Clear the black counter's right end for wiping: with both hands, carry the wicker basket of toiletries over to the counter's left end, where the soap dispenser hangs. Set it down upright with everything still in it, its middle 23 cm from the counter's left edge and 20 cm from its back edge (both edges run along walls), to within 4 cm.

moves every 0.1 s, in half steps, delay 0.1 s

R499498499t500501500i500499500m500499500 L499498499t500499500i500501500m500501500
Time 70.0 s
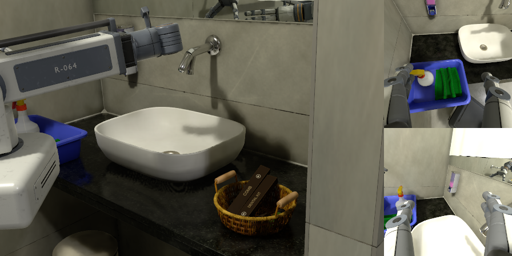C519 R462545582463512592590478539126t500425646i512574647m488574647e463540512 L362556597554574541562498421126t500575645i512426647m488426647e324519549

R507502493497502500500t500509500i500491500m500491500 L508500497501506501500t500491500i500509500m500509500
R519508485494506500500t500512500i500488500m500488500 L524504495506514503500t500488500i500512500m500512500
R533512476492510500500t500511500i500489500m500489500 L541510492511524505500t500489500i500511500m500511500
R542516471487512502500t500508499i500490499m500490499 L551514490513530507500t500492500i500511500m500511500
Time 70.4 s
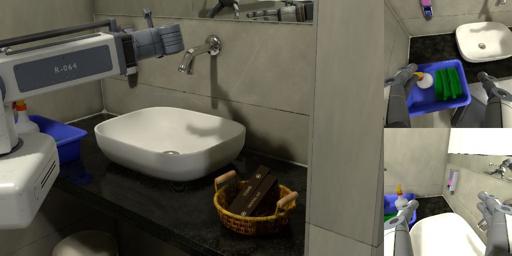C519 R465546580466514593591479537111t500435646i512563647m488563647e464540511 L366557596556573539556501417112t500565646i512436647m488436647e326519549

R546520466486514503500t500506500i500489500m500489500 L556516487513532507500t500493500i500511500m500511500
R547522465486516503500t500506500i500489500m500489500 L560516486516534507500t500494500i500511500m500511500
R550524462486516503500t500506500i500488500m500488500 L560516483517536505500t500494500i500511500m500511500
R550522462484516502500t500507500i500489500m500489500 L560516480516536507500t500494500i500511500m500511500
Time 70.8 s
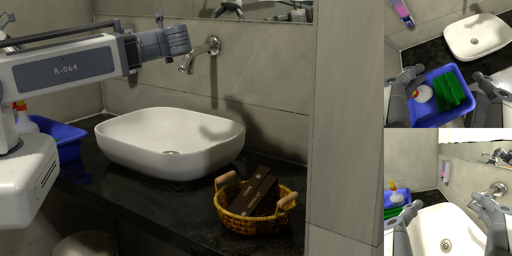C519 R475551573475522594594484529091t500443646i512551647m488551647e467540506 L378561594560573533535513407091t500557646i512449647m488449647e333522550

R550522462484516502500t500508500i500489500m500489500 L560518477516534507500t500493500i500511500m500511500
R550522462486516503500t500508500i500488500m500488500 L562518476516534504500t500492500i500511500m500511500
R548524460487516505500t500509500i500488500m500488500 L559520473517536502500t500491500i500512500m500512500
R548524460486516503500t500509500i500488500m500488500 L559518473517536502500t500491500i500512500m500512500
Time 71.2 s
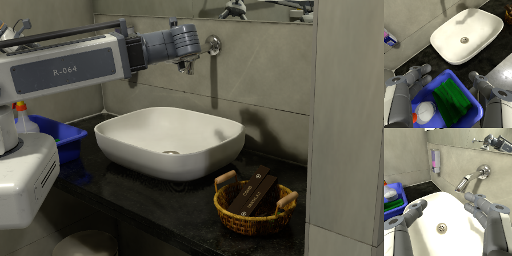C519 R486557565485532594597489520068t500452646i512537647m488537647e471540500 L391565589565572525510525404070t500548646i512462647m488462647e341526551

R548524458485516505500t500509500i500495500m500495500 L559518470517536502500t500491500i500511500m500511500
R548524458485516505500t500511500i500494500m500494500 L559518467517534502500t500491500i500506500m500506500
R547526456486518506500t500512500 L557520466517534502500t500489500i500504500m500504500
R545524455487518505500t500505500i500499500m500499500 L556520465517534502500t500488500
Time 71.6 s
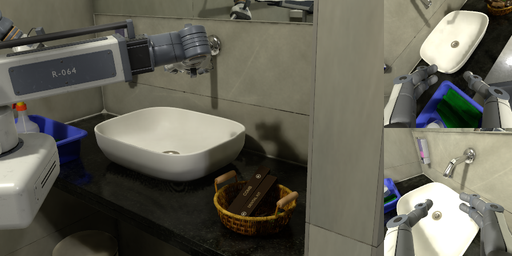C519 R497563557494541591599494509048t500464646i512529647m488529647e476540495 L404569583569571517485537408048t500538646i512473647m488473647e349530550

R545524455486516506500t500508498i500492498m500492498 L556520465518536501500t500492498i500507498m500507498
R547524453485516505500t500505500i500499500m500499500 L556520462518536501500t500496500i500500499m500500499
R545526452486516506500t500508498i500494499m500494499 L557522460518534501500t500498500i500499500m500499500
R545526449486518506500t500514496i500491497m500491497 L555520459520534499500
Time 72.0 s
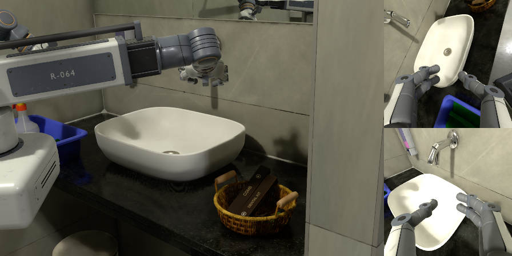C519 R507569548503549587600499498035t500472645i512524646m488524646e480541490 L416574575571570509463548420035t500528645i512476646m488476646e358534549

R544526448486518506500t500499500i500502500m500502500 L554522457518534498500
R542526446486518506500t500496502i500505501m500505501 L551522458518534498500
R542526446486518506500 L551522458520534497500
R541526445486518506500t500497501 L553522456520534497500
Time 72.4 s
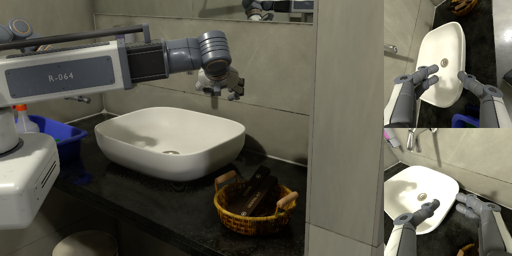C519 R517575537511558581599503485032t500475645i512524646m488524646e485542484 L428579566573569501446558439036t500527646i512474647m488474647e367538546

R541526442486518506500 L552522453520534497500
R539526441487518507500 L551522455521534495500
R536528438487518507500 L550524453520534494500
R535528437486518506500 L550524453520532494500
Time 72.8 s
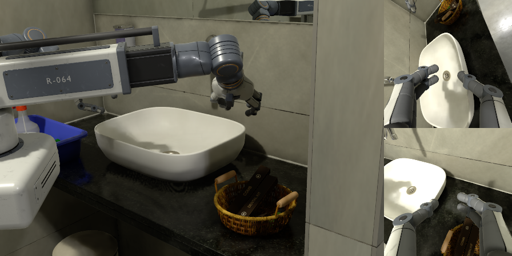C519 R526581525517566574596506472036t500473646i512526646m488526646e489543478 L439584557574567493436567463036t500527646i512474647m488474647e376543543

R535526434486518506500 L550524453520532494500
R535526434487518507500 L550524453521532492500
R532528431486520509500 L550526453521532492500
R531530430486520509500 L550528451522532491500
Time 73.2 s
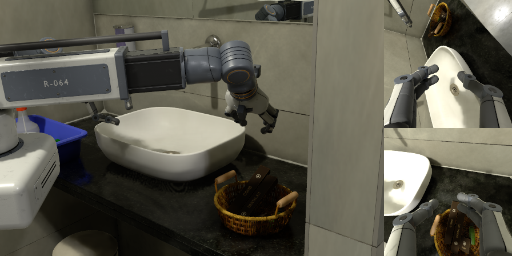C519 R534588511522573565591508460036t500473646i512526646m488526646e494544472 L450590547574565485433574489036t500527646i512474647m488474647e385548540

R528528427487520507500 L550526453522530491500
R526528426487518507500 L548528452522530491500
R521526426487518507500 L548526455522528491500
R518526429487518507500 L546528458521528490500
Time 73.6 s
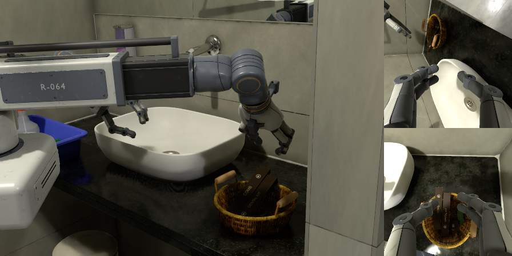C519 R540595495526580554584509447036t500473646i512526646m488526646e498546464 L461596537574564479438577516036t500527646i512474647m488474647e394554535

R515524435487518507500 L540526464520524491500
R512520437489516506500 L537524466517522491500
R510518443492514506500 L535522469517518491500
R507516449492512506500 L532520475515516493500
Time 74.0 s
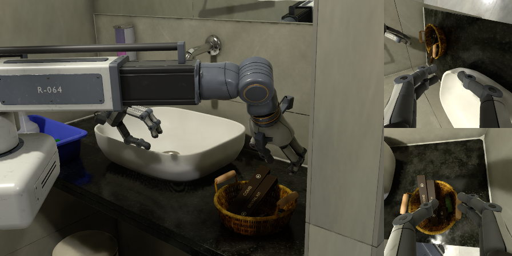C519 R544600482528585545577508436036t500473646i512526646m488526646e501548458 L470602529574562475448577536036t500527646i512474647m488474647e403560531

R506514456492510506500 L526516478513514493500
R503510462493510504500 L524514481511512494500
R501506473 L515510487507508496500
R500502486
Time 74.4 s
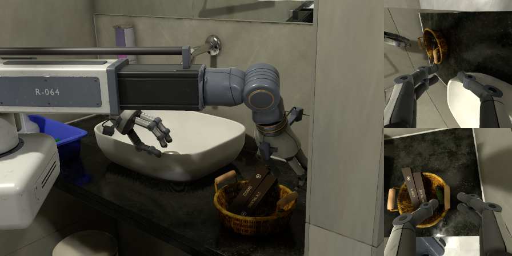C519 R545603473528588539571508430036t500473646i512526646m488526646e503550453 L476606525575561473455576548036t500527646i512474647m488474647e408564529

hold
R497496500
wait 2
L497496500
R497494500 L497494500
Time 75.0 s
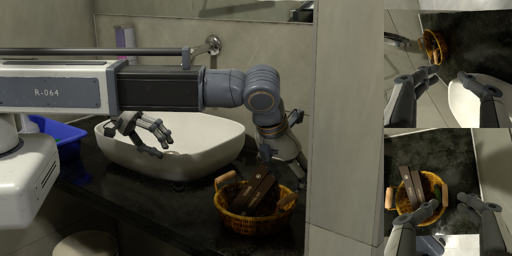C519 R545604472528588539571508430036t500473646i512526646m488526646e503550452 L476606525575561473456576548036t500527646i512474647m488474647e409565528

hold
R497496500500502500500 L497496500
L497498500
R499496501
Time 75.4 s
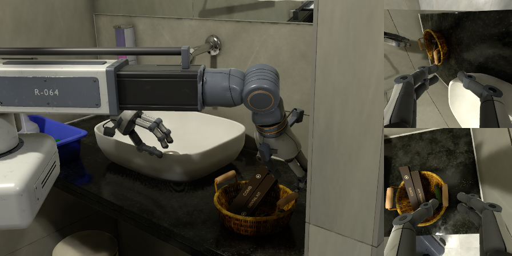C519 R545603472528588538571508430036t500473646i512526646m488526646e503550452 L476606525575561473456576548036t500527646i512474647m488474647e409564528

R497500503t500504500i500496500m500496500
R496516507501500501500t500505499i500497500m500497500
R495532511t500514495i500490497m500490497
R498540517503500503500t500504499i500497499m500497499
R500542517t500510497i500492498m500492498
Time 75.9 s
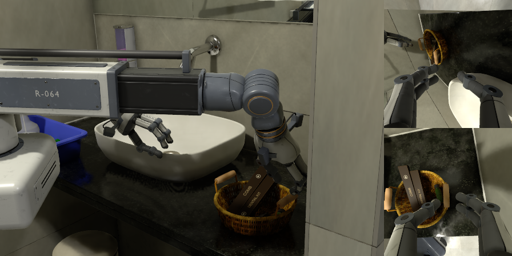C519 R545607473527588539570509430026t500479644i512522646m488522646e503553453 L476606525575561473456576548036t500527646i512474647m488474647e409564528

R505538515503502503500t500495503i500503502m500503502
R506534514
R506528514
R505522513t500497501
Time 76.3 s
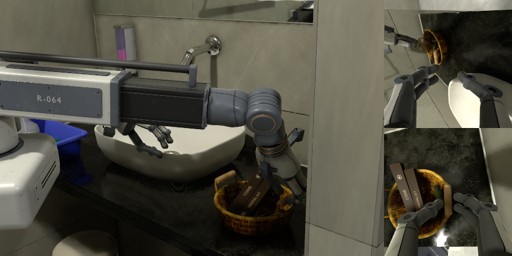C519 R546615476526588540570512429022t500481645i512520646m488520646e505560455 L476606525575561473456576548036t500527646i512474647m488474647e409564528

R502510507
hold
Rt500501500i500499500m500499500
Rt500505500i500495500m500495500
hold
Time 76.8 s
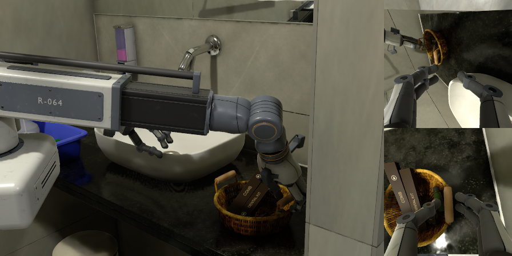C519 R547619478526588540570512429026t500478646i512521647m488521647e505562456 L476606525575561473456576548036t500527646i512474647m488474647e409564528

Rt500505500i500495500m500495500
Rt500505500i500495500m500495500
Rt500504499i500497499m500497499
Rt500512495i500491496m500491496
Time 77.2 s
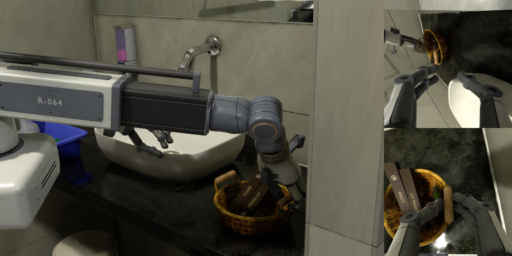C519 R547619478526588540570512429015t500484646i512516647m488516647e505562456 L476606525575561473456576548036t500527646i512474647m488474647e409564528

Rt500517492i500486495m500487495
Rt500515493i500487495m500489496
Rt500515493i500486495
Rm500490496
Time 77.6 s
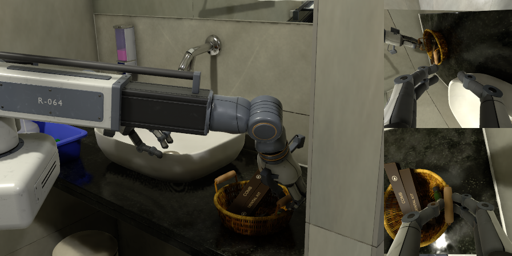C519 R547619478526588540570512429008t500487645i512514646m488511645e505563456 L476606525575561473456576548036t500527646i512474647m488474647e409564528

Ri500487495m500491496
Rt500514494m500491497
hold
R489496503
R475496506t500513494i500488496m500492497 L499500499
R459496511500502500500 L499504499
R445496514500504500500t500512495i500489496 L500506497503502500500
R437496517500506500500 L500506497
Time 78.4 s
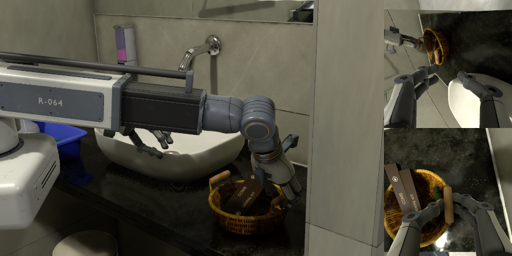C519 R542619479526588540569512429008t500487645i512514646m488511646e501562457 L476606524575561473456576548036t500527646i512474647m488474647e409565528

R433496519t500510496i500491497m500494498 L500506497
R434496517500504500500t500507497i500493497m500496498 L500506500
R438496516500504500500i500493498 L500506500
R445496514 L499506499
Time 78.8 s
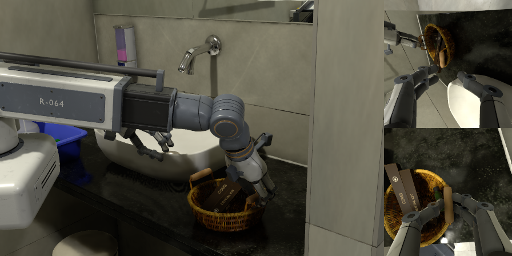C519 R529619483528588539567512426009t500487645i512514646m488512646e487562461 L476608524574561473456575550036t500527646i512474647m488474647e410566528

R452498513501502501500 L500504497
R459498511501504501500 L500504497
R463496509
R475496506 L497500500500502500500
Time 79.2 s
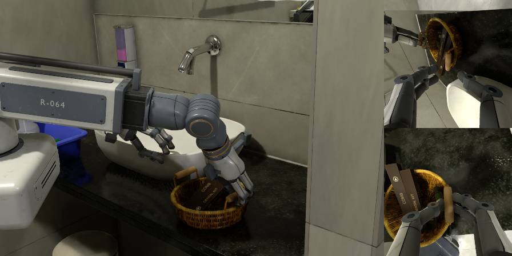C519 R519619485529587539565512425009t500487645i512515646m488512646e476562463 L477610524574561473456575550036t500527646i512474647m488474647e410567528

hold
hold
R497496500 L501500499t500499500i500501500m500501500
R497496500 L508510494t500497499i500502499m500502499
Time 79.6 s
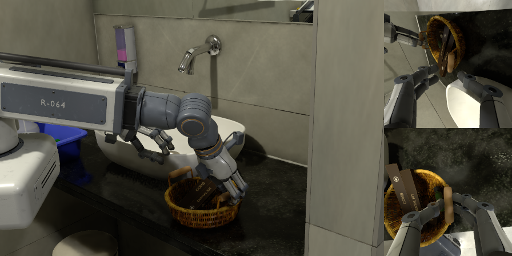C519 R516619486529588539564512424009t500487645i512515646m488512646e474561464 L477610524574561472457575550036t500527646i512474647m488474647e410568528

L517520488501500501500t500488497i500509498m500509498
L522526485t500497499i500502500m500502500
L525526485t500489497i500508498m500508498
L525524488t500503501i500499501m500499501
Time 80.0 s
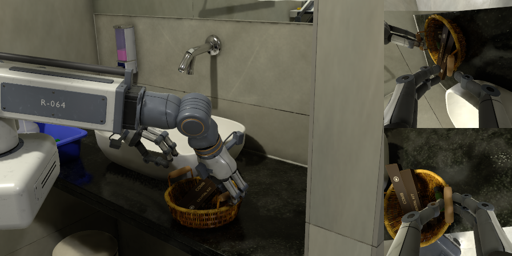C519 R516619486529588539564512424009t500487645i512515646m488512646e473561464 L480614522574562473456574550023t500520644i512479645m488479645e413571527

L524520489t500496500i500503500m500503500
L521518492t500506502i500497501m500497501
L518514492i500498501m500498501
L511508494
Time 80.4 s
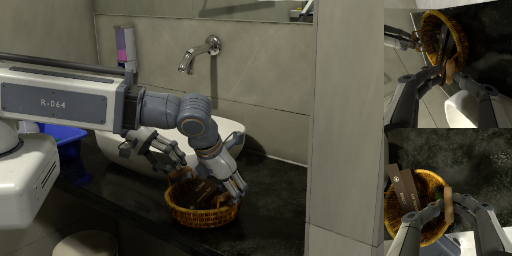C519 R516619486529588539564512424009t500487645i512515646m488512646e473561464 L485619520574562473456574550021t500519644i512481646m488481646e418575525

hold
hold
Lt500496501i500505500m500505500
hold
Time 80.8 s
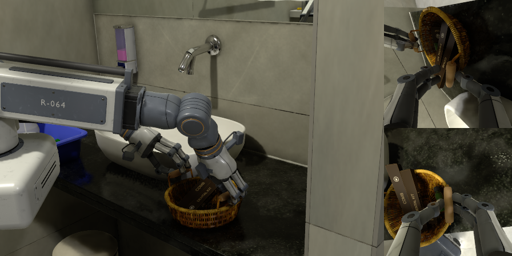C519 R516619486529588539564512424009t500487645i512515646m488512646e473561464 L487620519574562473456574551026t500522645i512479647m488479647e420576525

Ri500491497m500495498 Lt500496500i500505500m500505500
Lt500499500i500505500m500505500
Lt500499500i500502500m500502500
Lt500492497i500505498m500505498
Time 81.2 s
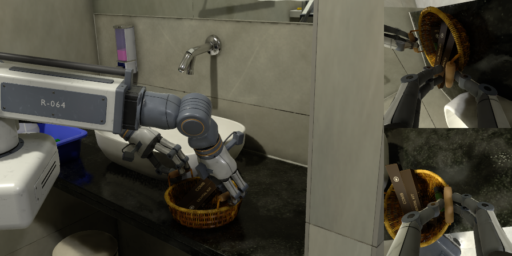C519 R516619486529588539564512424009t500487645i512514646m488512646e473561464 L487620519574562473456574551017t500519646i512484647m488484647e420576525

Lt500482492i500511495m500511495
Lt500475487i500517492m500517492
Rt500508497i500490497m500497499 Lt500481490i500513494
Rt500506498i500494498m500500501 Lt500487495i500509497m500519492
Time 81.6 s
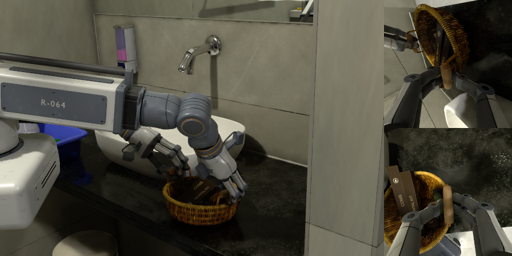C519 R516619486529588539564512424006t500488644i512513646m488508644e473561464 L487620519574562473456574551000t500508641i512493643m488488645e420576524

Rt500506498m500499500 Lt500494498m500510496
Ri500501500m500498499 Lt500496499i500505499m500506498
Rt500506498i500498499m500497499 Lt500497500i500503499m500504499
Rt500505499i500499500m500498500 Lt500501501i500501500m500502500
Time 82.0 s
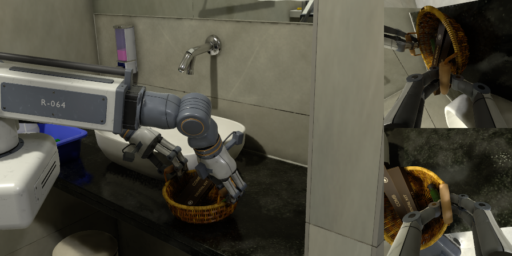C519 R516619487529588539564512424001t500489644i512508644m488508644e473561464 L487620519574562472456574551000t500501639i512496643m488494644e420576524

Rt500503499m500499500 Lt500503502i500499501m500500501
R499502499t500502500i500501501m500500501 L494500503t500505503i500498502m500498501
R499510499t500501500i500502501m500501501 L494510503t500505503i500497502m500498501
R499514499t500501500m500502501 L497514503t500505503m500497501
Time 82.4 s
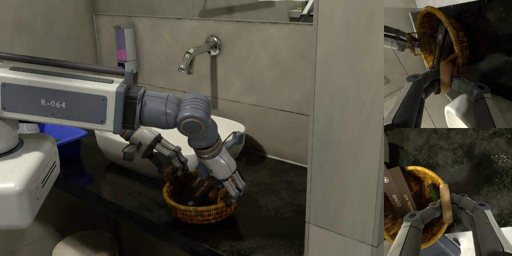C519 R516619487529588539564512424002t500489645i512508645m488508645e473562464 L487620519574562473456574551000t500503641i512494644m488492645e420576524

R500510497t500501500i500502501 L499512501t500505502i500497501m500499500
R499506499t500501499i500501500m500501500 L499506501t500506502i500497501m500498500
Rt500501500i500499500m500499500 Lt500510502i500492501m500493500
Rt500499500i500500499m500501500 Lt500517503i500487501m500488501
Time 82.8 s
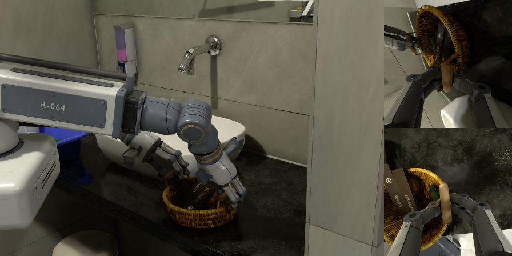C519 R516622486529588539564512424005t500487646i512510646m488509645e473564464 L487623519574562473456575550000t500506643i512491646m488490646e420579525

Rt500497500i500502500m500502500 Lt500518503i500487501m500487501
Rt500496500i500504500m500504500 Lt500520503i500491500
Rt500492499i500509500m500509500 Lt500521504
Rt500489499i500512501m500512501 Lt500522504
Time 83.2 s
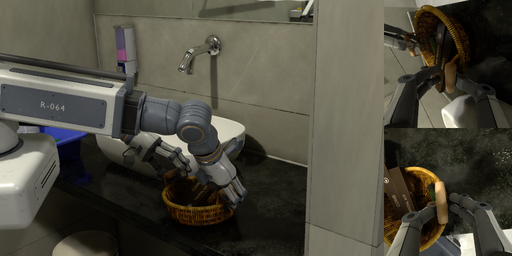C519 R516622486529588539564512424010t500484646i512511645m488511645e474564464 L487623519574562473457575550017t500512642i512478647m488478647e420578525

Rt500489499 Lt500523505
Rt500492499m500507501 Lt500524505
Rt500499500 Lt500524505
R501494501499500499500t500503500i500502500 L497506497500498503500t500525505
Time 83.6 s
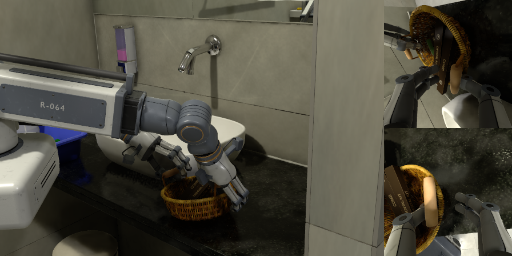C519 R516622486529588539564512424033t500472645i512522646m488522646e474564464 L487622519574562473457575551025t500518642i512476647m488476647e420578525

R502490504499496499500 L493504499t500526505
R500486506498492496500 L489500500499496501500t500526505
R502484504498490496500 L486496503499494501500t500527505
R503482503498492496500t500503500 L485494505499492501500
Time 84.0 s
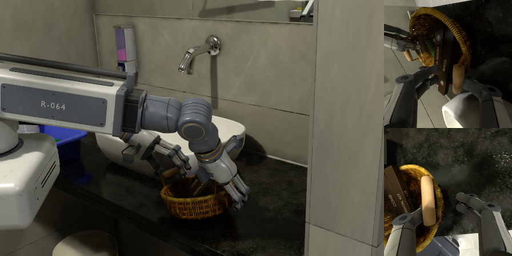C519 R516621487529587539566511426034t500473645i512524646m488523646e474563465 L486621519574562474456575550028t500521643i512476647m488476647e419577524

R504484501498494496500t500504500 L486496506t500525504
R503488500500496497500t500506499 L486498506500496503500t500523503
R501490499t500508499
Rt500509498 Lt500521502
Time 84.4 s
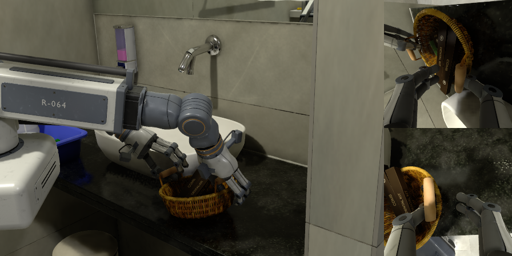C519 R517619488529587539570508429037t500470647i512524646m488523646e474562465 L485620519576561476454576547033t500526645i512476647m488476647e417576523

R503492494500500500500t500510498 Lt500520502
Rt500511497 Lt500519502
hold
R503498494t500512497 Lt500518502
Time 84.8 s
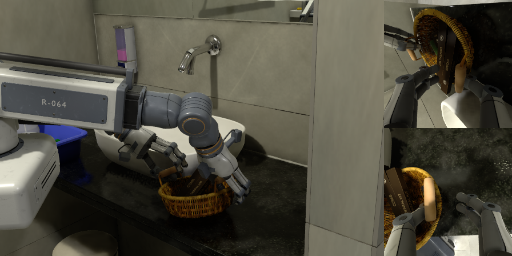C519 R517619488529587539571508430036t500470647i512524646m488523646e474562466 L484620519576561476454576546033t500526645i512476647m488476647e416576523

R503508494t500513497 L495500506t500517502
R504516493 L493498507
R507520490t500513496 L492498509t500516502
R510518490 L490498510
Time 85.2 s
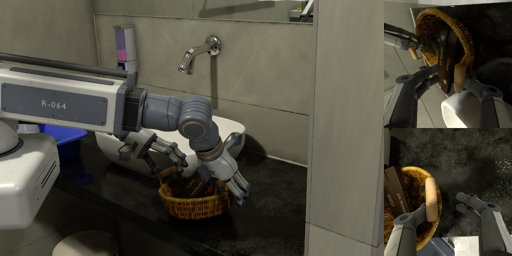C519 R517621488529587539571508430034t500472646i512524646m488523646e474563465 L485620519575561476454576546032t500526645i512476647m488476647e417576523

R511512488 L488496513t500515502
R514504485t500515495 L486496515
R515500484t500517495 L485496516t500514502
R512496487t500520495
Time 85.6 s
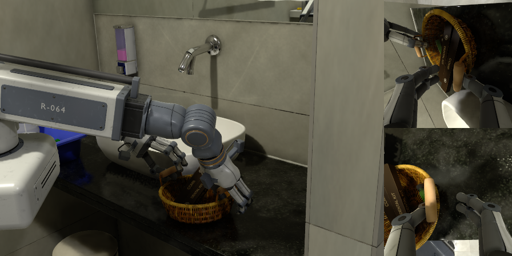C519 R518624487528587540571509430038t500468646i512524646m488523646e476566464 L484619519575561476454576546033t500526645i512476647m488476647e416576523

R510492493500500497500t500523494 Lt500514502
R506484503500498497500t500525493 Lt500514502
R503476511499496499500t500526493 L485498513
R503472514499494499500t500527492
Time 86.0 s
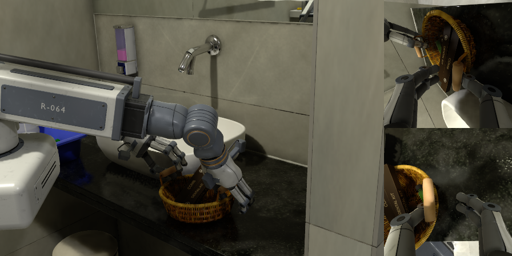C519 R519624488528587540572509431039t500468646i512524646m488523646e476566465 L484619520576561475454576546031t500525645i512476647m488476647e416576524

R503470511t500525492 Lt500514502
R504474504501498499500 Lt500514502
R504482498
hold
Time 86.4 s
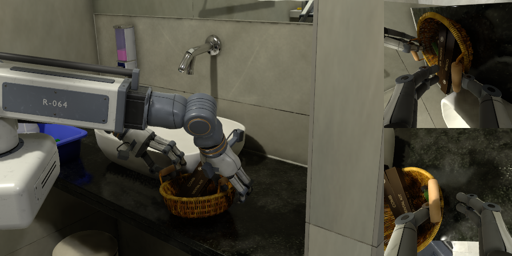C519 R518619491527587541574508434029t500477645i512524646m488523646e476562467 L484619520576561475454576546029t500522644i512476647m488476647e416576524

hold
R508504491t500517493 Lt500517503
R511512488t500516494 L486500512503500503500
R515516487 L485500513498500496500
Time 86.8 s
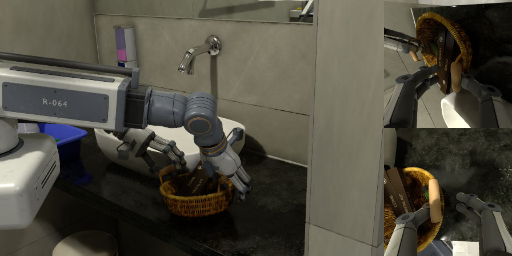C519 R518620492527587541575509434029t500478645i512524646m488523646e476562467 L484619520576561476454576546029t500522644i512476647m488476647e416576524

R515514484t500516494 L482500516495498490500
R515510484 L479498519490498485500t500516502
R515506484499502499500 L478498520487500482500
R514500485t500521493 L478500520485500481500t500515501
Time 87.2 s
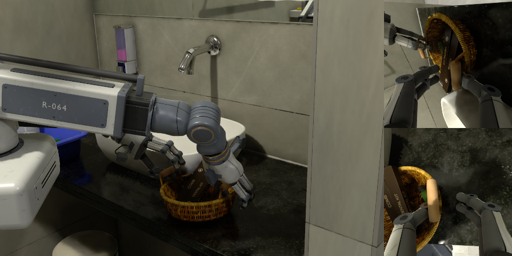C519 R519623491526587542575509434034t500472646i512524646m488523646e478566466 L483619520580553472460582541031t500524646i512476647m488476647e413580526

R505498494t500510496 L485498507484500479500t500502500
R503498497t500495502 L492498503485500481500t500491499
Rt500490504 L494498503490500485500t500488499
Rt500487504 L499498501498500496500
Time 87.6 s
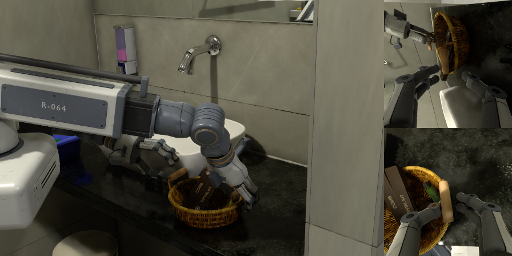C519 R521624489527587541574508433016t500491640i512524646m488523646e480566465 L480619523587538468472591532041t500534647i512476647m488476647e407587530

R499496499t500489503 L501496499507500507500
Rt500492502 L503496497513500518500
L503496494518500522500
R499498499 L501496496518500522500
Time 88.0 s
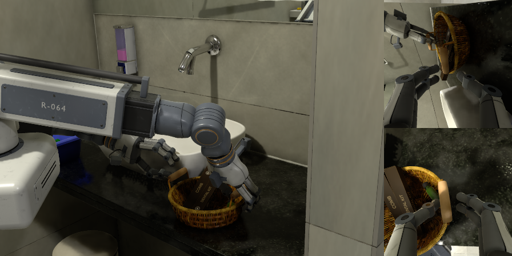C519 R522624488527587541574508433030t500477645i512524646m488523646e480566465 L480619523585541469470589535033t500526646i512476647m488476647e408585530

L503496497518500522500
L503498497515500522500
R500498500 L501498499512500517500
L500498500507500510500
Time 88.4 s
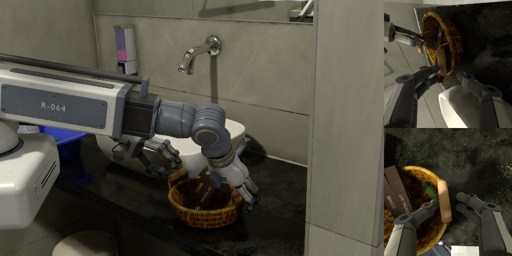C519 R522624488527587541574508433031t500475645i512524646m488523646e480566465 L481619523577558474456578545032t500526646i512476647m488476647e412577526

hold
hold
hold
R497492500498494496500t500501500i500499500m500499500 L501496493497494497500t500497499i500501500m500502499
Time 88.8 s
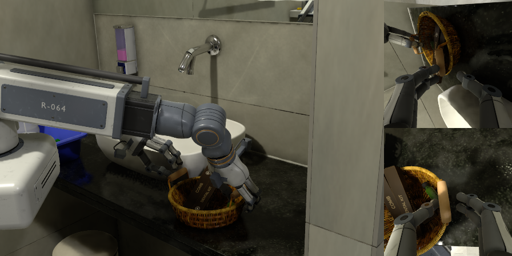C519 R522624488527587541574508433031t500475645i512524646m488523646e480566465 L481619523575562476453575547032t500526646i512476647m488476647e414575525

R497488503495490490500t500508498i500494499m500494499 L507496487493490496500t500491497i500506498m500507498
R496484504494488486500t500502500i500499500m500498500 L509498481490488496500t500497499i500502499m500503499
R497482506493488487500t500509497i500493498m500493498 L511500480490488496500t500492498i500506499m500507499
R499480504495490490500t500498501i500501500m500501500 L511502477493490496500t500500501i500500501m500500501
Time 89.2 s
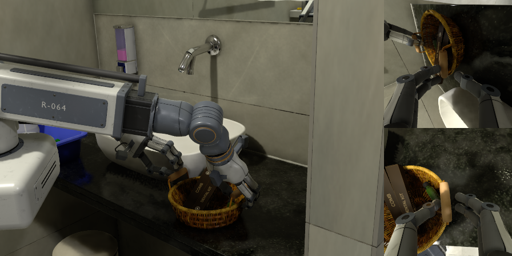C519 R522622489530587540578502437024t500480644i512521646m488520646e479565465 L483619521577560478452577541023t500520644i512479645m488480646e414576523

R499480504497494494500i500500501m500501501 L509504479496492496500t500495499i500504499m500504499
R500484503498498496500 L505504486t500505502i500498501m500497501
R500488503i500501501 L503504491
hold
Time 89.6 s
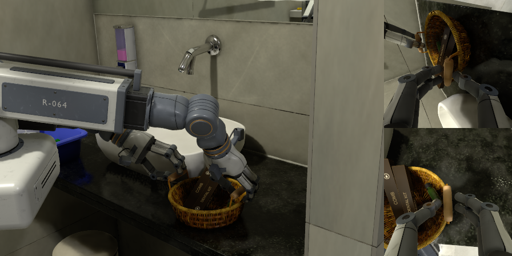C519 R522619490532586539581497441025t500478645i512521646m488521647e477563466 L485620517580557481451580535018t500517644i512482645m488482646e414578518

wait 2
Lt500504501
Rt500503500i500497500m500497500 Lt500501501i500503500m500503500
Rt500504499i500496499m500496499 L496498499t500498499i500503499m500503499
R496496499t500502500i500497500m500496500 L493496499t500491498i500507498m500508498
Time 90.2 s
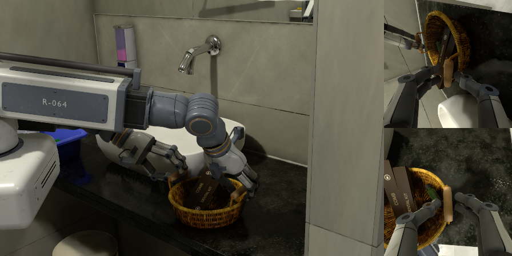C519 R522619490533586539581496441025t500478645i512521647m488520647e477562467 L485621516580557481451580535023t500519645i512480646m488480647e414579518

Rt500504500i500495500m500495500 Lt500482493i500514495m500514495
Rt500503501m500495500 L496494502t500475488i500520492m500520492
R500496500t500504501i500495500m500495500 Lt500477487i500519492m500519492
Rt500504500m500497500 Lt500476487i500520492m500519492
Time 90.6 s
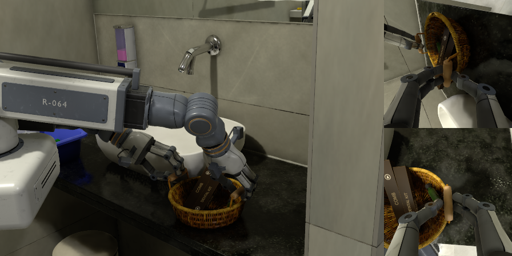C519 R522618490533586539581496441015t500483645i512516647m488515647e477562466 L484620516580557481451580536010t500513643i512486645m488486645e414578518

Rt500507497i500494498m500494498 Lm500519492
Rt500514494i500490496m500490496
Rt500514493i500489495m500489495 Li500520491
Rt500513494i500490496
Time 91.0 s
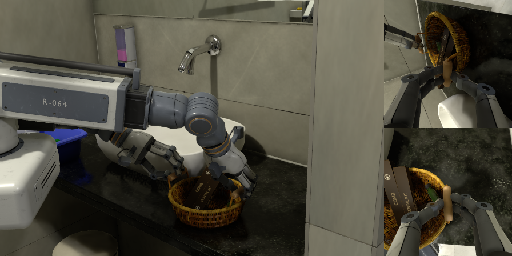C519 R522618490532586539581496441010t500485645i512512646m488512646e477562466 L484620516580557481451580536009t500512643i512486645m488487645e414578518

Rt500512495i500491497m500490496
hold
R497494500t500513495 L497494500
R497476500 L497476500
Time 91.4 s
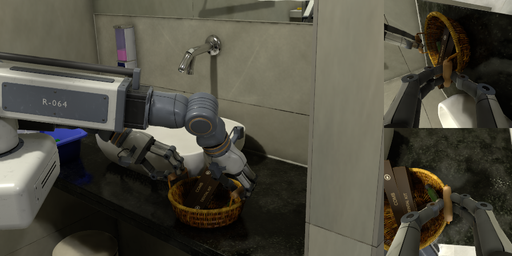C519 R522618490533586539581496441009t500485645i512512646m488511646e477562466 L484620516580557481451580535009t500512643i512486645m488487645e414578518

R497454500 L497456500
R497440500 L496440499501500501500
R497440500500498500500t500512495m500491497 L496440499
R500458500t500511495i500492497 L497460500500500503500
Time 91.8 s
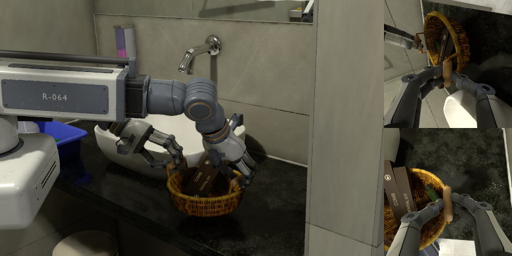C519 R522610490533586539581496441009t500485645i512512646m488512646e476556467 L484611516579558481451579536009t500512643i512486645m488487645e413572518

R500482500
Rt500511496m500492497
Ri500493497 L497496500
R497492500t500510496 L497492500t500479489i500519492m500517493
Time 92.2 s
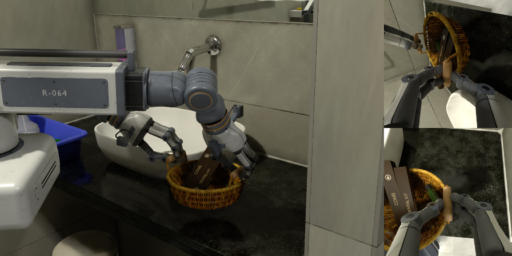C519 R522606490532586540581496442009t500485645i512512646m488511646e477553467 L484608516579559481450579536009t500512643i512486645m488487645e414568517

R496468502m500493497 L494468500501500501500t500483491i500516493m500514494
R495440506500498500500i500494498 L490440505503498503500t500485493i500514494m500512495
R492416514500496500500 L485416510506496505500t500487494i500512495m500511496
R488406527500492500500t500510496 L478406518506492508500t500488495i500511496m500509497
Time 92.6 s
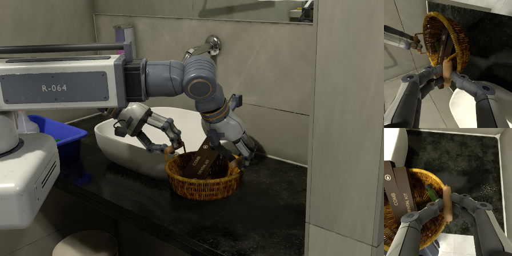C519 R521599491532586540582496443009t500485645i512512646m488511646e476548467 L483600517578560482449578536009t500513643i512486645m488487645e413562517

R482408549500488500500 L468408533507488510500t500489495m500508497
R475418567500486500500 L457418548507484510500i500510496
R468436586500484500500 L451436561506482508500t500489495m500507497
R462452596501480499500 L445452569504482507500t500490496m500507498
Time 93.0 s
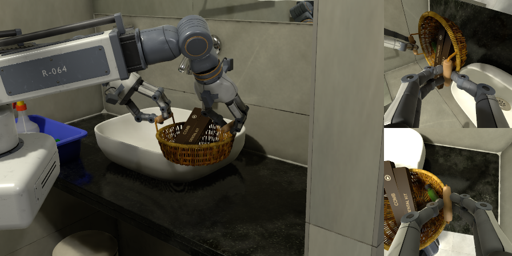C519 R517581502528586542586496450009t500485645i512511646m488511646e475535473 L476583525575566492440572535009t500513644i512485646m488487645e409545518

R458466603501480499500 L443466572504482507500t500490496i500512495m500504499
R451476605500480500500 L443474572502482507500t500496499i500503500
R448482605500482500500 L443482572502482507500t500501501i500498502m500497502
R448486602501482501500 L440486575503482506500t500501502i500498502m500500501
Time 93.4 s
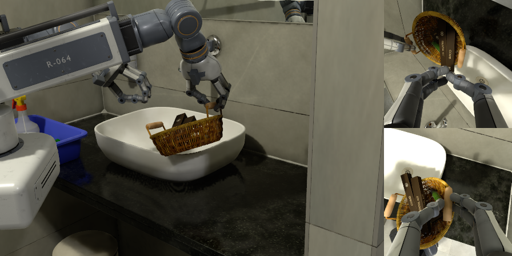C519 R508575523523586545592495462008t500486645i512511646m488512646e471529487 L465577540572570503432568528000t500505641i512494643m488493643e401537524

R447488596503484500500 L438488571503484506500t500508504i500495503m500496503
R464492562503490500500t500508497i500496499 L459492546t500502502i500499501m500499501
L484498517501496501500t500505503i500497502m500497502
Rt500507497
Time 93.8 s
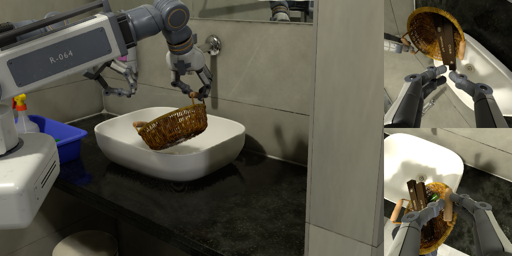C519 R499574539519586547595495470008t500486645i512511646m488512646e465528500 L455575552569572510428566522003t500510644i512490646m488490646e393534531

Lt500503501
hold
Ri500497499 L497498497497498500500t500506500i500494500m500494500
Rm500493498 L498498493489496500500t500513500i500487500m500487500
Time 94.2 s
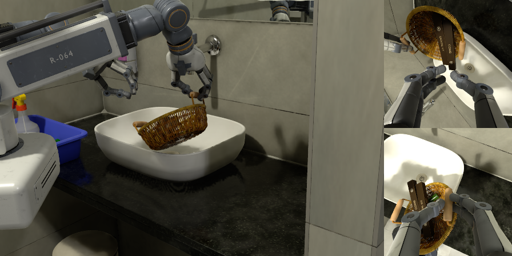C519 R499574539519586548595496470008t500486645i512511646m488512646e465528500 L455576552569572511428566522008t500513646i512488647m488488647e393534531

R497496500 L500500489480492501500
L501502484473490499500
L501504482467488499500
Rt500506498 L501506482465486500500
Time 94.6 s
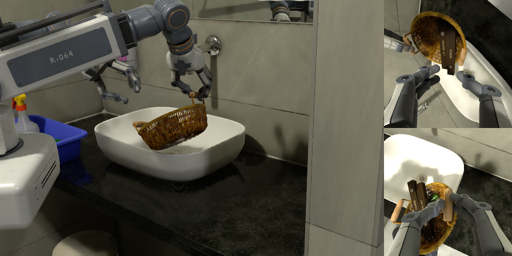C519 R499574539519586548595496470008t500486645i512511646m488512647e465528500 L455576550568573504427568508032t500525646i512476647m488476647e394534532

Ri500498499 L501506482465486500500
Rt500505498m500494497 L502506480465486500500
L501506479463486501500
Rm500494498 L501506479463486501500
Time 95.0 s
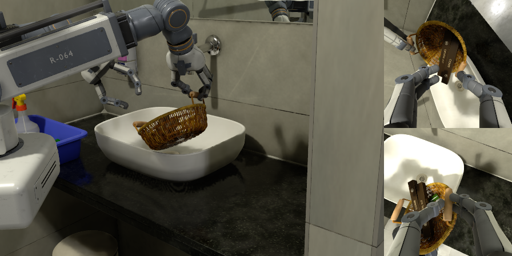C519 R499574539519586548595496470009t500486645i512511646m488512646e465528500 L456578545568573492427567482033t500526646i512476647m488476647e395536534

Rt500506498m500494498 L501506479462486500500
Rt500507497i500497499m500493498 L502508477463486498500
L501510479465486500500
L501510479465486500500
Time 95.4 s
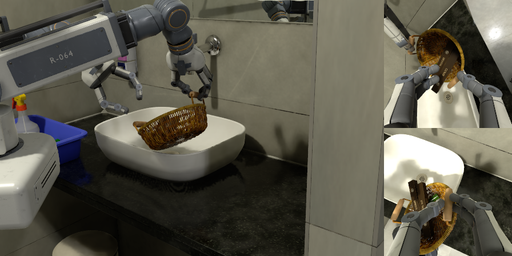C519 R499574539519586548595496470008t500486645i512511646m488512646e465528500 L457580541570569481431559458033t500526646i512476647m488476647e395539537

L502508480463486501500
L502510480463486501500
L501510482465486500500
L499510480466488498500
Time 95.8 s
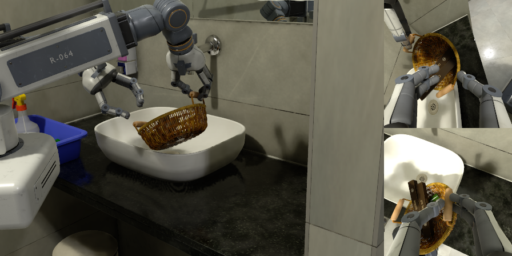C519 R499574539519586548595496470008t500486645i512511646m488512647e465528500 L458583536572563471436544438033t500526646i512476647m488476647e395543538

L499510480467488499500
L500508483472490501500
L501508484475490501500
L500506486479492499500
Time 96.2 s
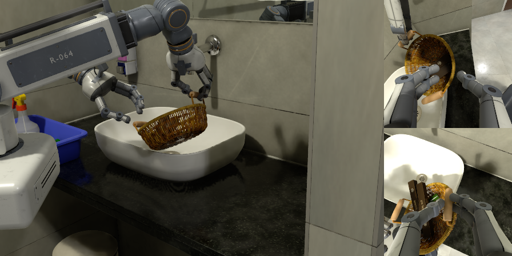C519 R499574539519586548595496470008t500486645i512511646m488512647e465528500 L458585533575556464441529424033t500526646i512476647m488476647e394549539

L498506487482492499500
L498504490483494500500
L500502492486494500500
hold
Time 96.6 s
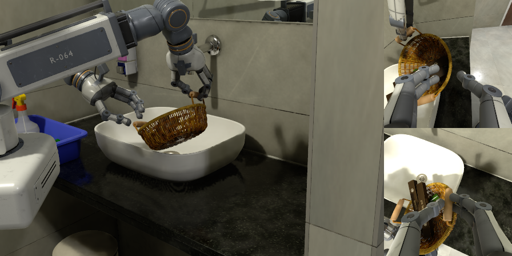C519 R499574539519586548595496470008t500486645i512511646m488512647e465528500 L459586530577551461446518418033t500526646i512476647m488476647e393553538

hold
hold
L511508491
L525518482499500499500t500496500i500504500m500504500
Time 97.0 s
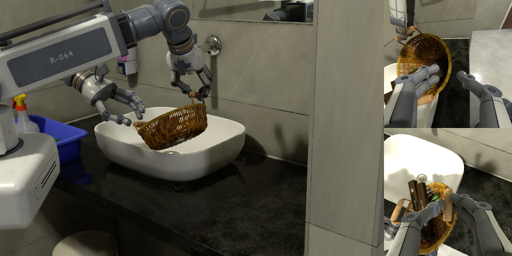C519 R499574539519586548595496470008t500486645i512511646m488512647e465528500 L459586530577550461447517417033t500526646i512476647m488476647e393554538

L532522478497500500500t500494498i500505499m500505499
L531520479t500497500i500503500m500503500
L526514484t500493498i500505499m500505499
L521512487t500487496i500510497m500510497
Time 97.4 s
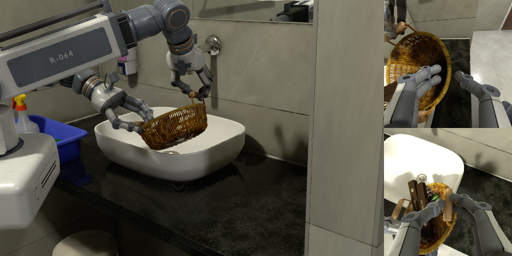C519 R499574539519586548595496470008t500486645i512511646m488512647e465528500 L466591526577550460447516417025t500521645i512479646m488479646e398558536

L511506491t500501500i500500501m500499500
Lt500505502i500497501m500497501
hold
Lt500499501i500503500m500502501
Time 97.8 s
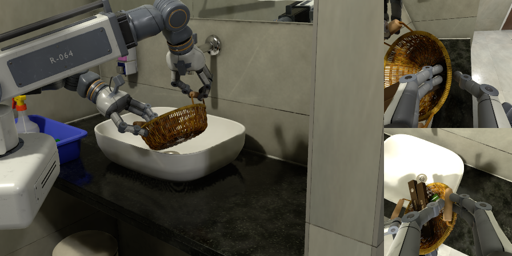C519 R499574539519586548595496470008t500486645i512511646m488512647e465528500 L468593524577550460447516417021t500519645i512481646m488481646e401559534

Lt500496500m500504500
Lm500505500
Lt500496500i500504500m500505500
Lt500496500i500504500m500505500
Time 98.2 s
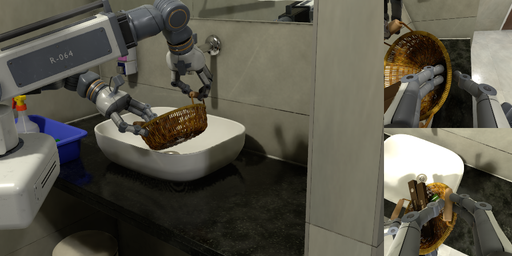C519 R499574539519586548595496470008t500486645i512511646m488512647e465528500 L468593524577550460447516417015t500517645i512485646m488485646e401559534

Rt500506498i500498500m500492497 Lt500496500i500504500m500505500
Lt500496500i500504500m500505500
Lt500496500i500504500m500505500
Lt500496500i500504500m500505500
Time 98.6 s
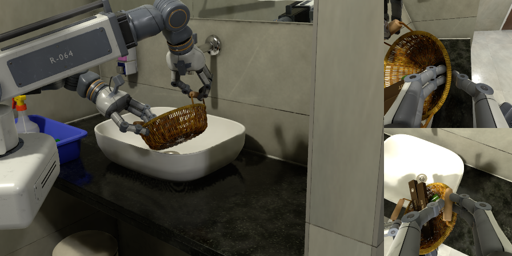C519 R499574539519586548595496470009t500486645i512511646m488512646e465528500 L468593524577550460447516417005t500512645i512489646m488490647e401559534

Rt500505498i500499499m500493497 Lt500501500i500505500m500505500
Rm500494497 Lt500490496i500507497m500507497
Lt500479488i500515492m500515491
Ri500499500 L499498499t500470482i500521488m500521488
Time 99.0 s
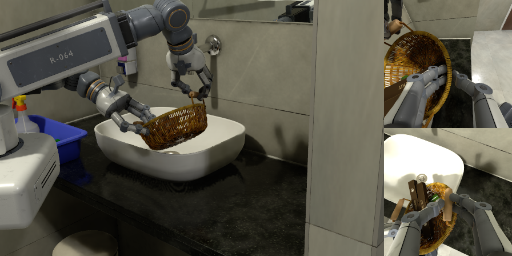C519 R499574539519586548595496470009t500485645i512511646m488512646e465528500 L468593525577550460447516417001t500511645i512492647m488493647e401559534

Rt500507498i500498500m500492497 Lt500472483
Rt500508497i500497499 Li500521489
hold
Rt500506497
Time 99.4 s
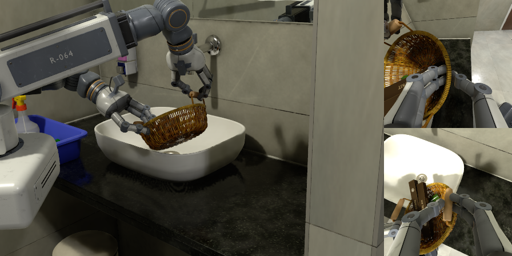C519 R499574539519586548595496470008t500486645i512511646m488512646e465528500 L468593524577550460447516417000t500509644i512492646m488494646e401559534

Ri500498499
R501498501497498497500t500505498m500493497 L500492503503500506500
R506498508497494494500t500506497m500492497 L503488508509498511500
R510496512498492493500t500508497i500496499m500491497 L506484511513494515500
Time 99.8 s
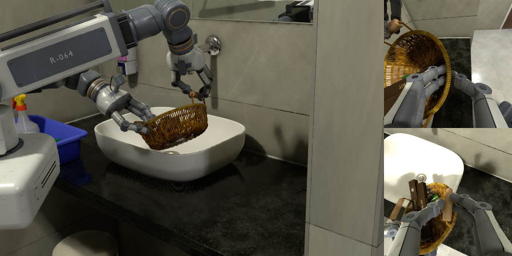C519 R500574539519586547596494471009t500486645i512511646m488512646e466528501 L469592525576552461446515417000t500509644i512492646m488494646e401558534

R510496512500490492500 L507482513516492518500
R513496512503490489500t500509497i500495499m500490496 L509482514522492521500
R513498515505488486500t500508497 L510482515525492521500
R513498515507490487500i500496498m500491496 L510484515526492519500
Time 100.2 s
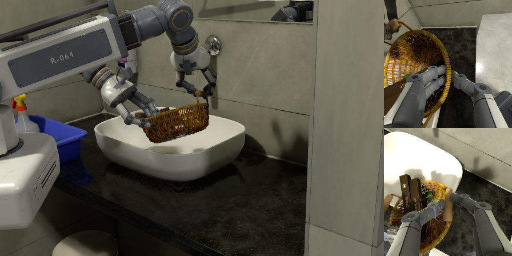C519 R503574543521584549597488478008t500487645i512511646m488512646e467528502 L471590528569566472448519416000t500509644i512492646m488494646e406550532

R512496514508492488500t500506498m500492496 L510484515526492519500
R512496511508494488500t500505499i500497499m500493497 L510486515526494516500
R510498510508496488500i500497499 L510488512524496515500
R509498508510498490500m500491496 L507488513522496515500
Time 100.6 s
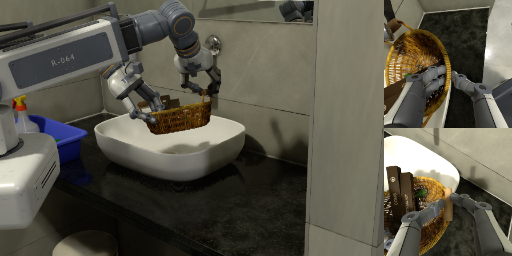C519 R506574546525579555597481483008t500486645i512511646m488512647e468531502 L473588532561578488449527418000t500509644i512492646m488494646e413541527

R506498508510500490500t500504498i500498499m500492497 L506490511520496514500
R504498507508500491500t500503499i500499500m500493497 L505492510517498511500
R504498507505500494500m500494498 L504492507514498508500t500474484m500522487
R502496504504500496500 L502494504509498505500
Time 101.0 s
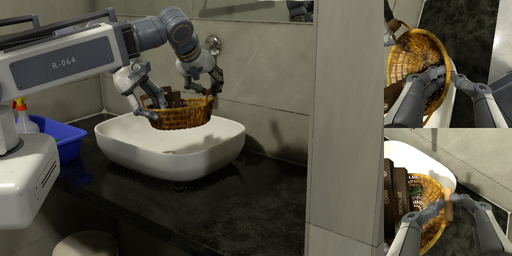C519 R508574548530574560595476482009t500486645i512511646m488512647e467533501 L474587535554584499448533421000t500509644i512492646m488493646e418537524

Rt500503499 L499496501506500503500
Ri500499500
Rt500502499m500494498
R496498502t500503499m500493497 L496498502
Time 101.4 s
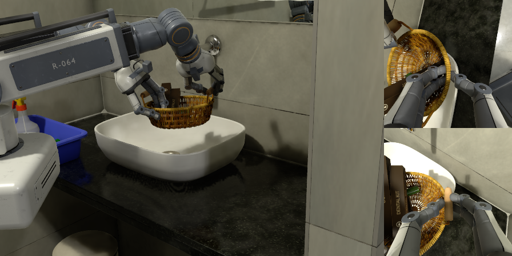C519 R508574548531573561595475481009t500486645i512511646m488513647e466534501 L475586535553585502448534422000t500509644i512491646m488494646e420536523

R485498519500496500500t500508497i500495498m500489495 L488498513501496501500
R471496539500490500500t500512495i500492497m500486494 L475496529501490501500
R456496558500486500500m500486494 L462496541500486500500
R444494568500482500500t500512495i500492497m500485494 L453496547500482500500
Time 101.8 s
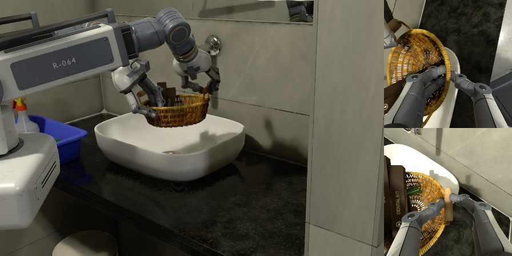C519 R505574554528573562596475486008t500487645i512510646m488512647e465534504 L471586539553585505452534419000t500509644i512492646m488494646e418536524

R431494573500478500500m500486494 L443496551501478501500
R424494577500476500500 L438494551501476501500
R419492580500478500500 L431492556501478501500
R416490580500482500500 L428492559500482500500
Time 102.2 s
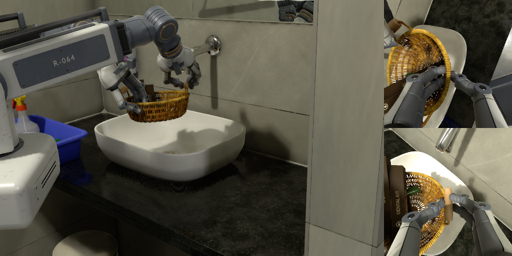C519 R490574569518573566597475501007t500487645i512510646m488512647e460534514 L460586550551585513465534413000t500509644i512491646m488494646e408536528

R416490577500486500500 L424492566501486501500
R416490577500490500500 L421490569501492501500
R416488574500496500500 L417488573
R416486572500502500500 L414486576501502501500
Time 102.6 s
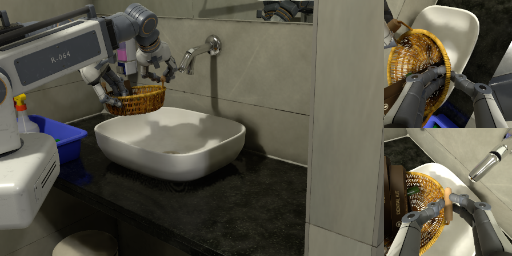C519 R473572586513574567596475509007t500487645i512510646m488512647e450533526 L444585564550585517472534410000t500509644i512491646m488494646e396535536

R417484567501508501500 L412486576501508501500
R420484564503510500500 L412486576501510501500
R420484562501512499500 L413486575501512501500
R420486562500512500500 L413488575501512501500
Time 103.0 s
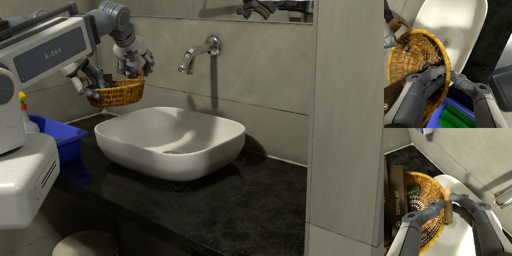C519 R456570600516573566597475503007t500486645i512510646m488512647e436531537 L426582580551585514467534412000t500509644i512491646m488493646e381533550

R421492566500510500500 L414494576501510501500
R424502571 L420504579
R437520581500494500500 L438522577501496501500
R450538588501484501500 L460538572501486501500
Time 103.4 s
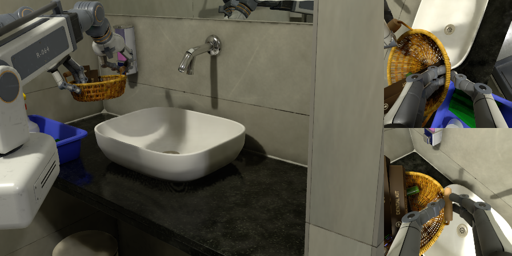C519 R441570614520573565597475498007t500486645i512510646m488512647e421530549 L410582596552585511463534414000t500509644i512491646m488493646e367532566

R466552591501476501500 L482552566501476501500
R477558591500470500500 L497558561501470501500t500475485i500522488
R481560590500468500500 L506560558501468501500
R485562588500466500500 L511562558503466500500
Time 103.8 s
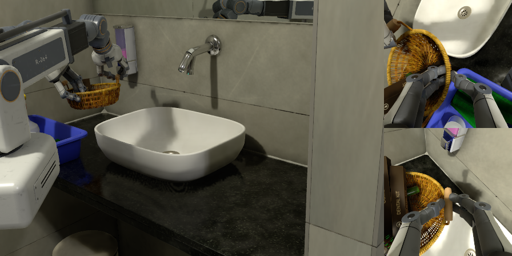C519 R434582634508574567596475515007t500486645i512510646m488512647e421538566 L406594610549585520478534409000t500509644i512491646m488494646e364541575

R485564585501466501500 L514562558503466500500
R485564582501466501500i500493498m500485493 L517562555501468501500
R487562575500468500500 L517560552501470501500
R488560568500470500500 L517560549503472500500
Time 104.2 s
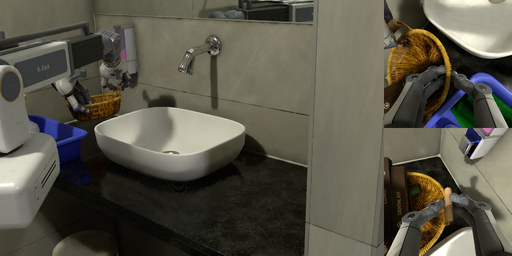C519 R430595653492573568590476537007t500487645i512510646m488512647e427549585 L409608623543585530500534406000t500509644i512491646m488494646e370552581

R487556557500474500500 L514554543503474500500
R489554547501478501500 L511550538501478501500
R490550537500482500500 L509546531500482500500
R494544530500484500500 L509544525500486500500
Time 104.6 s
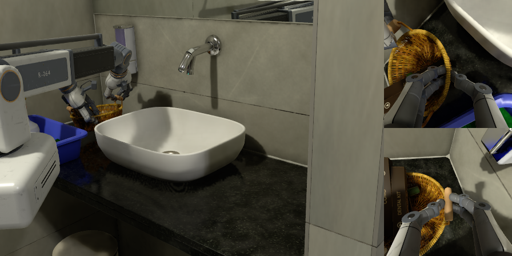C519 R427608665480573565582476552007t500487645i512510646m488512647e431560599 L412620632537585538516534407000t500509644i512491646m488494646e376563587

R494538521500488500500 L506538520501490501500
R496534513500492500500 L505532513501492501500
R496528504 L502526507
R499520499500498500500 L500520503
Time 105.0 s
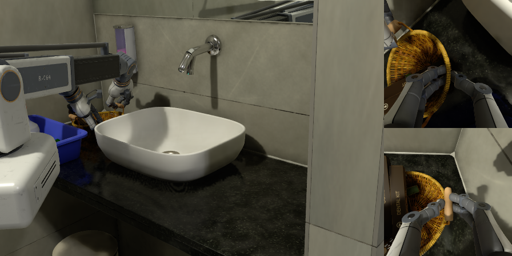C519 R426616670476573564578475558007t500487645i512510646m488512647e434568607 L413628636534585540523534409000t500509644i512492646m488494646e380571590

R498510496 L499510501
hold
hold
hold
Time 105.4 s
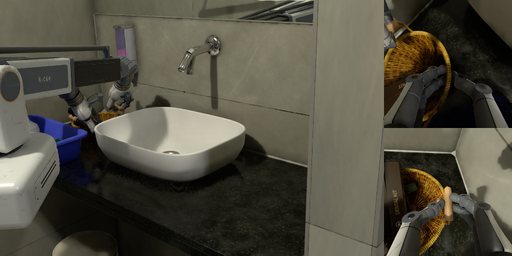C519 R426618670475573564578475558007t500487645i512510646m488512647e434570607 L413631636533585541523534409000t500509644i512492646m488494646e380573590

R499496499500500500500
hold
hold
hold
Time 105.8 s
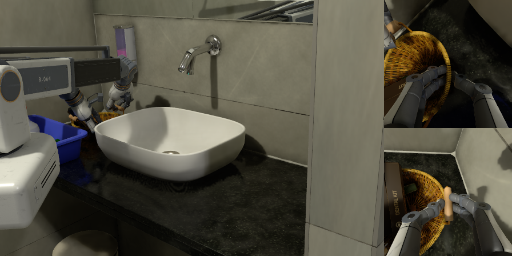C519 R426618671475572564578475558007t500487645i512510646m488512647e434570607 L413631636533585541523534409000t500509644i512492646m488494646e380573590

R500498497t500510497i500494498m500485493 Lt500477487i500520489m500520489
Rt500504498i500497499m500493497 Lt500489495i500510496m500509496
Rt500499500i500501500m500501500 Lt500501500i500499500m500499500
Rt500498500i500502500m500502500 Lt500502500i500498500m500498500
Rt500498500i500503500m500503500 Lt500503500i500497500m500497500
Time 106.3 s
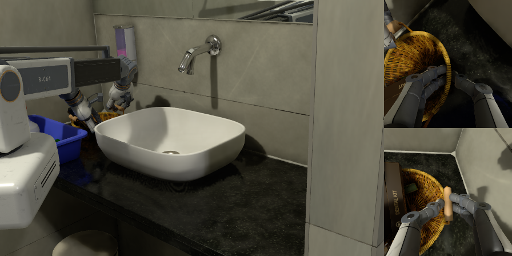C519 R426618671475572564578475558010t500485645i512511646m488514647e434570607 L413631636533585541523534409002t500511645i512490646m488492646e380573590

Rt500497500i500504500m500504500 Lt500503500i500497500m500497500
Rt500493499i500508500m500507499 Lt500507500i500493500m500491500
Rt500495500i500509500m500505499
Ri500506500 L500498497500498500500
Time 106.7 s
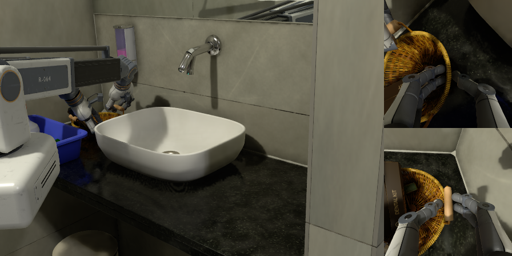C519 R426618671475573564578476558020t500480645i512517646m488519647e434570607 L413631636534585540523534409013t500516645i512485646m488487646e380573590

Ri500502500 Lt500502501
Rt500498500i500502500m500503500 L499496499t500503501i500497501m500497501
R501488493t500496500i500503500m500504500 L496486496t500505500i500495500m500494500
R504478484499500499500 L491470492t500504500
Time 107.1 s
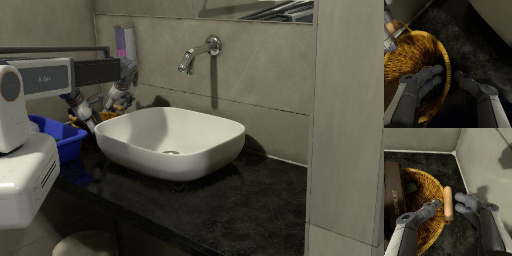C519 R426618671475573564578476558027t500478645i512521646m488521646e434570607 L413631636533585541523534409022t500520645i512481647m488482647e380574590

R505464477 L488454486t500503500
R506450476 L487442482i500498500
R506442476 L484434479
R508438474 L484428479
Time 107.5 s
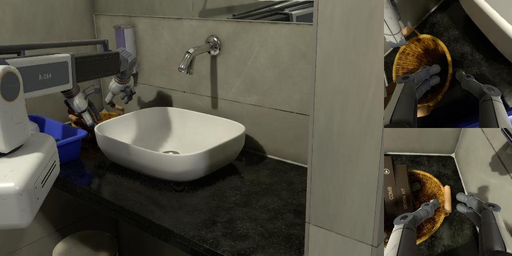C519 R428610666476573564578475558032t500475645i512524646m488524646e435565604 L411621634533585541524534409029t500524645i512477646m488477646e378567588

R509436476 L484428482
R508438477 L485430483
R506444479 L487436485
R505448480 L488444483
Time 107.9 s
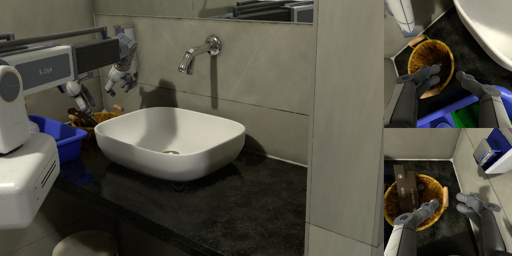C519 R430598662476573563578475558032t500475645i512524646m488524646e436554599 L408607630533585541524534409030t500524645i512477646m488477646e375555584

R502464486 L491460489
hold
hold
hold
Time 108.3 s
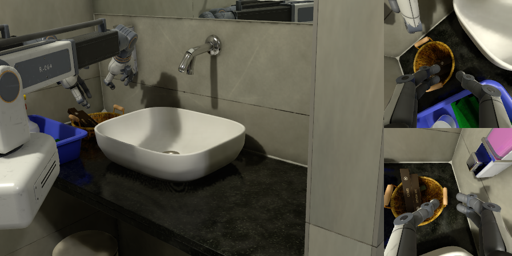C519 R430593660476573563578475558032t500475645i512524646m488524646e437548597 L407601629533585541524534409030t500524645i512477646m488477646e374548582

R499496499
L500496497
hold
R498496496 L501496496
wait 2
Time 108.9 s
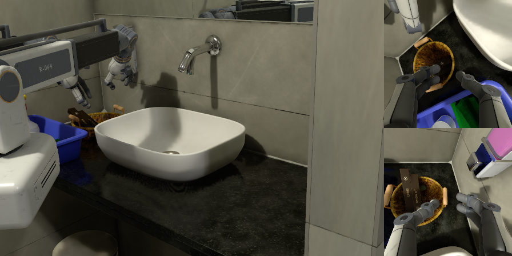C519 R430593660476573563578475558032t500475645i512524646m488524646e437549597 L407601629533585541524534409030t500524645i512477646m488477646e374548582

R500496497 L498496496
hold
hold
hold
hold
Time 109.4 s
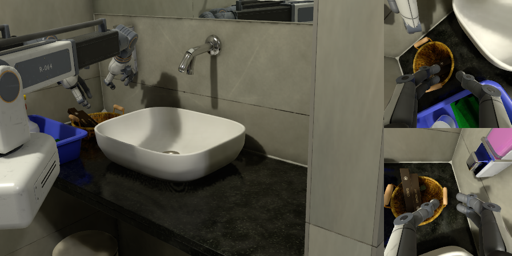C519 R430593659476573563578475558032t500475645i512524646m488524646e437548597 L407601628533585541524534409030t500524645i512477646m488477646e374548582

hold
hold
hold
hold
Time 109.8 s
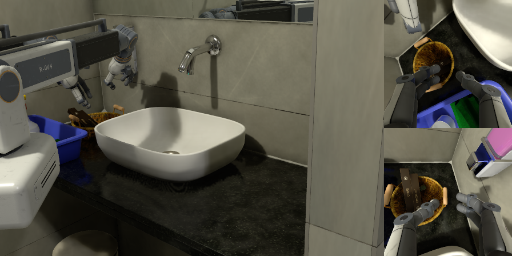C519 R430593659476573563578475558032t500475645i512524646m488524646e437548597 L407601628533585541524534409030t500524645i512477646m488477646e374548582

hold
hold
hold
hold
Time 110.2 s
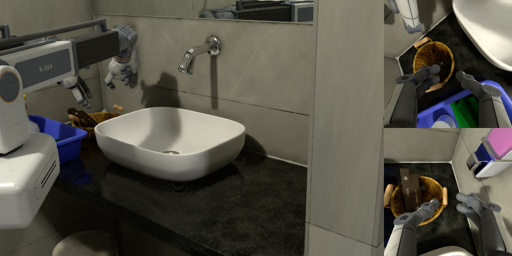C519 R430593659476573563578475558032t500475645i512524646m488524646e437548597 L407601628533585541524534409030t500524645i512477646m488477646e374548582

done
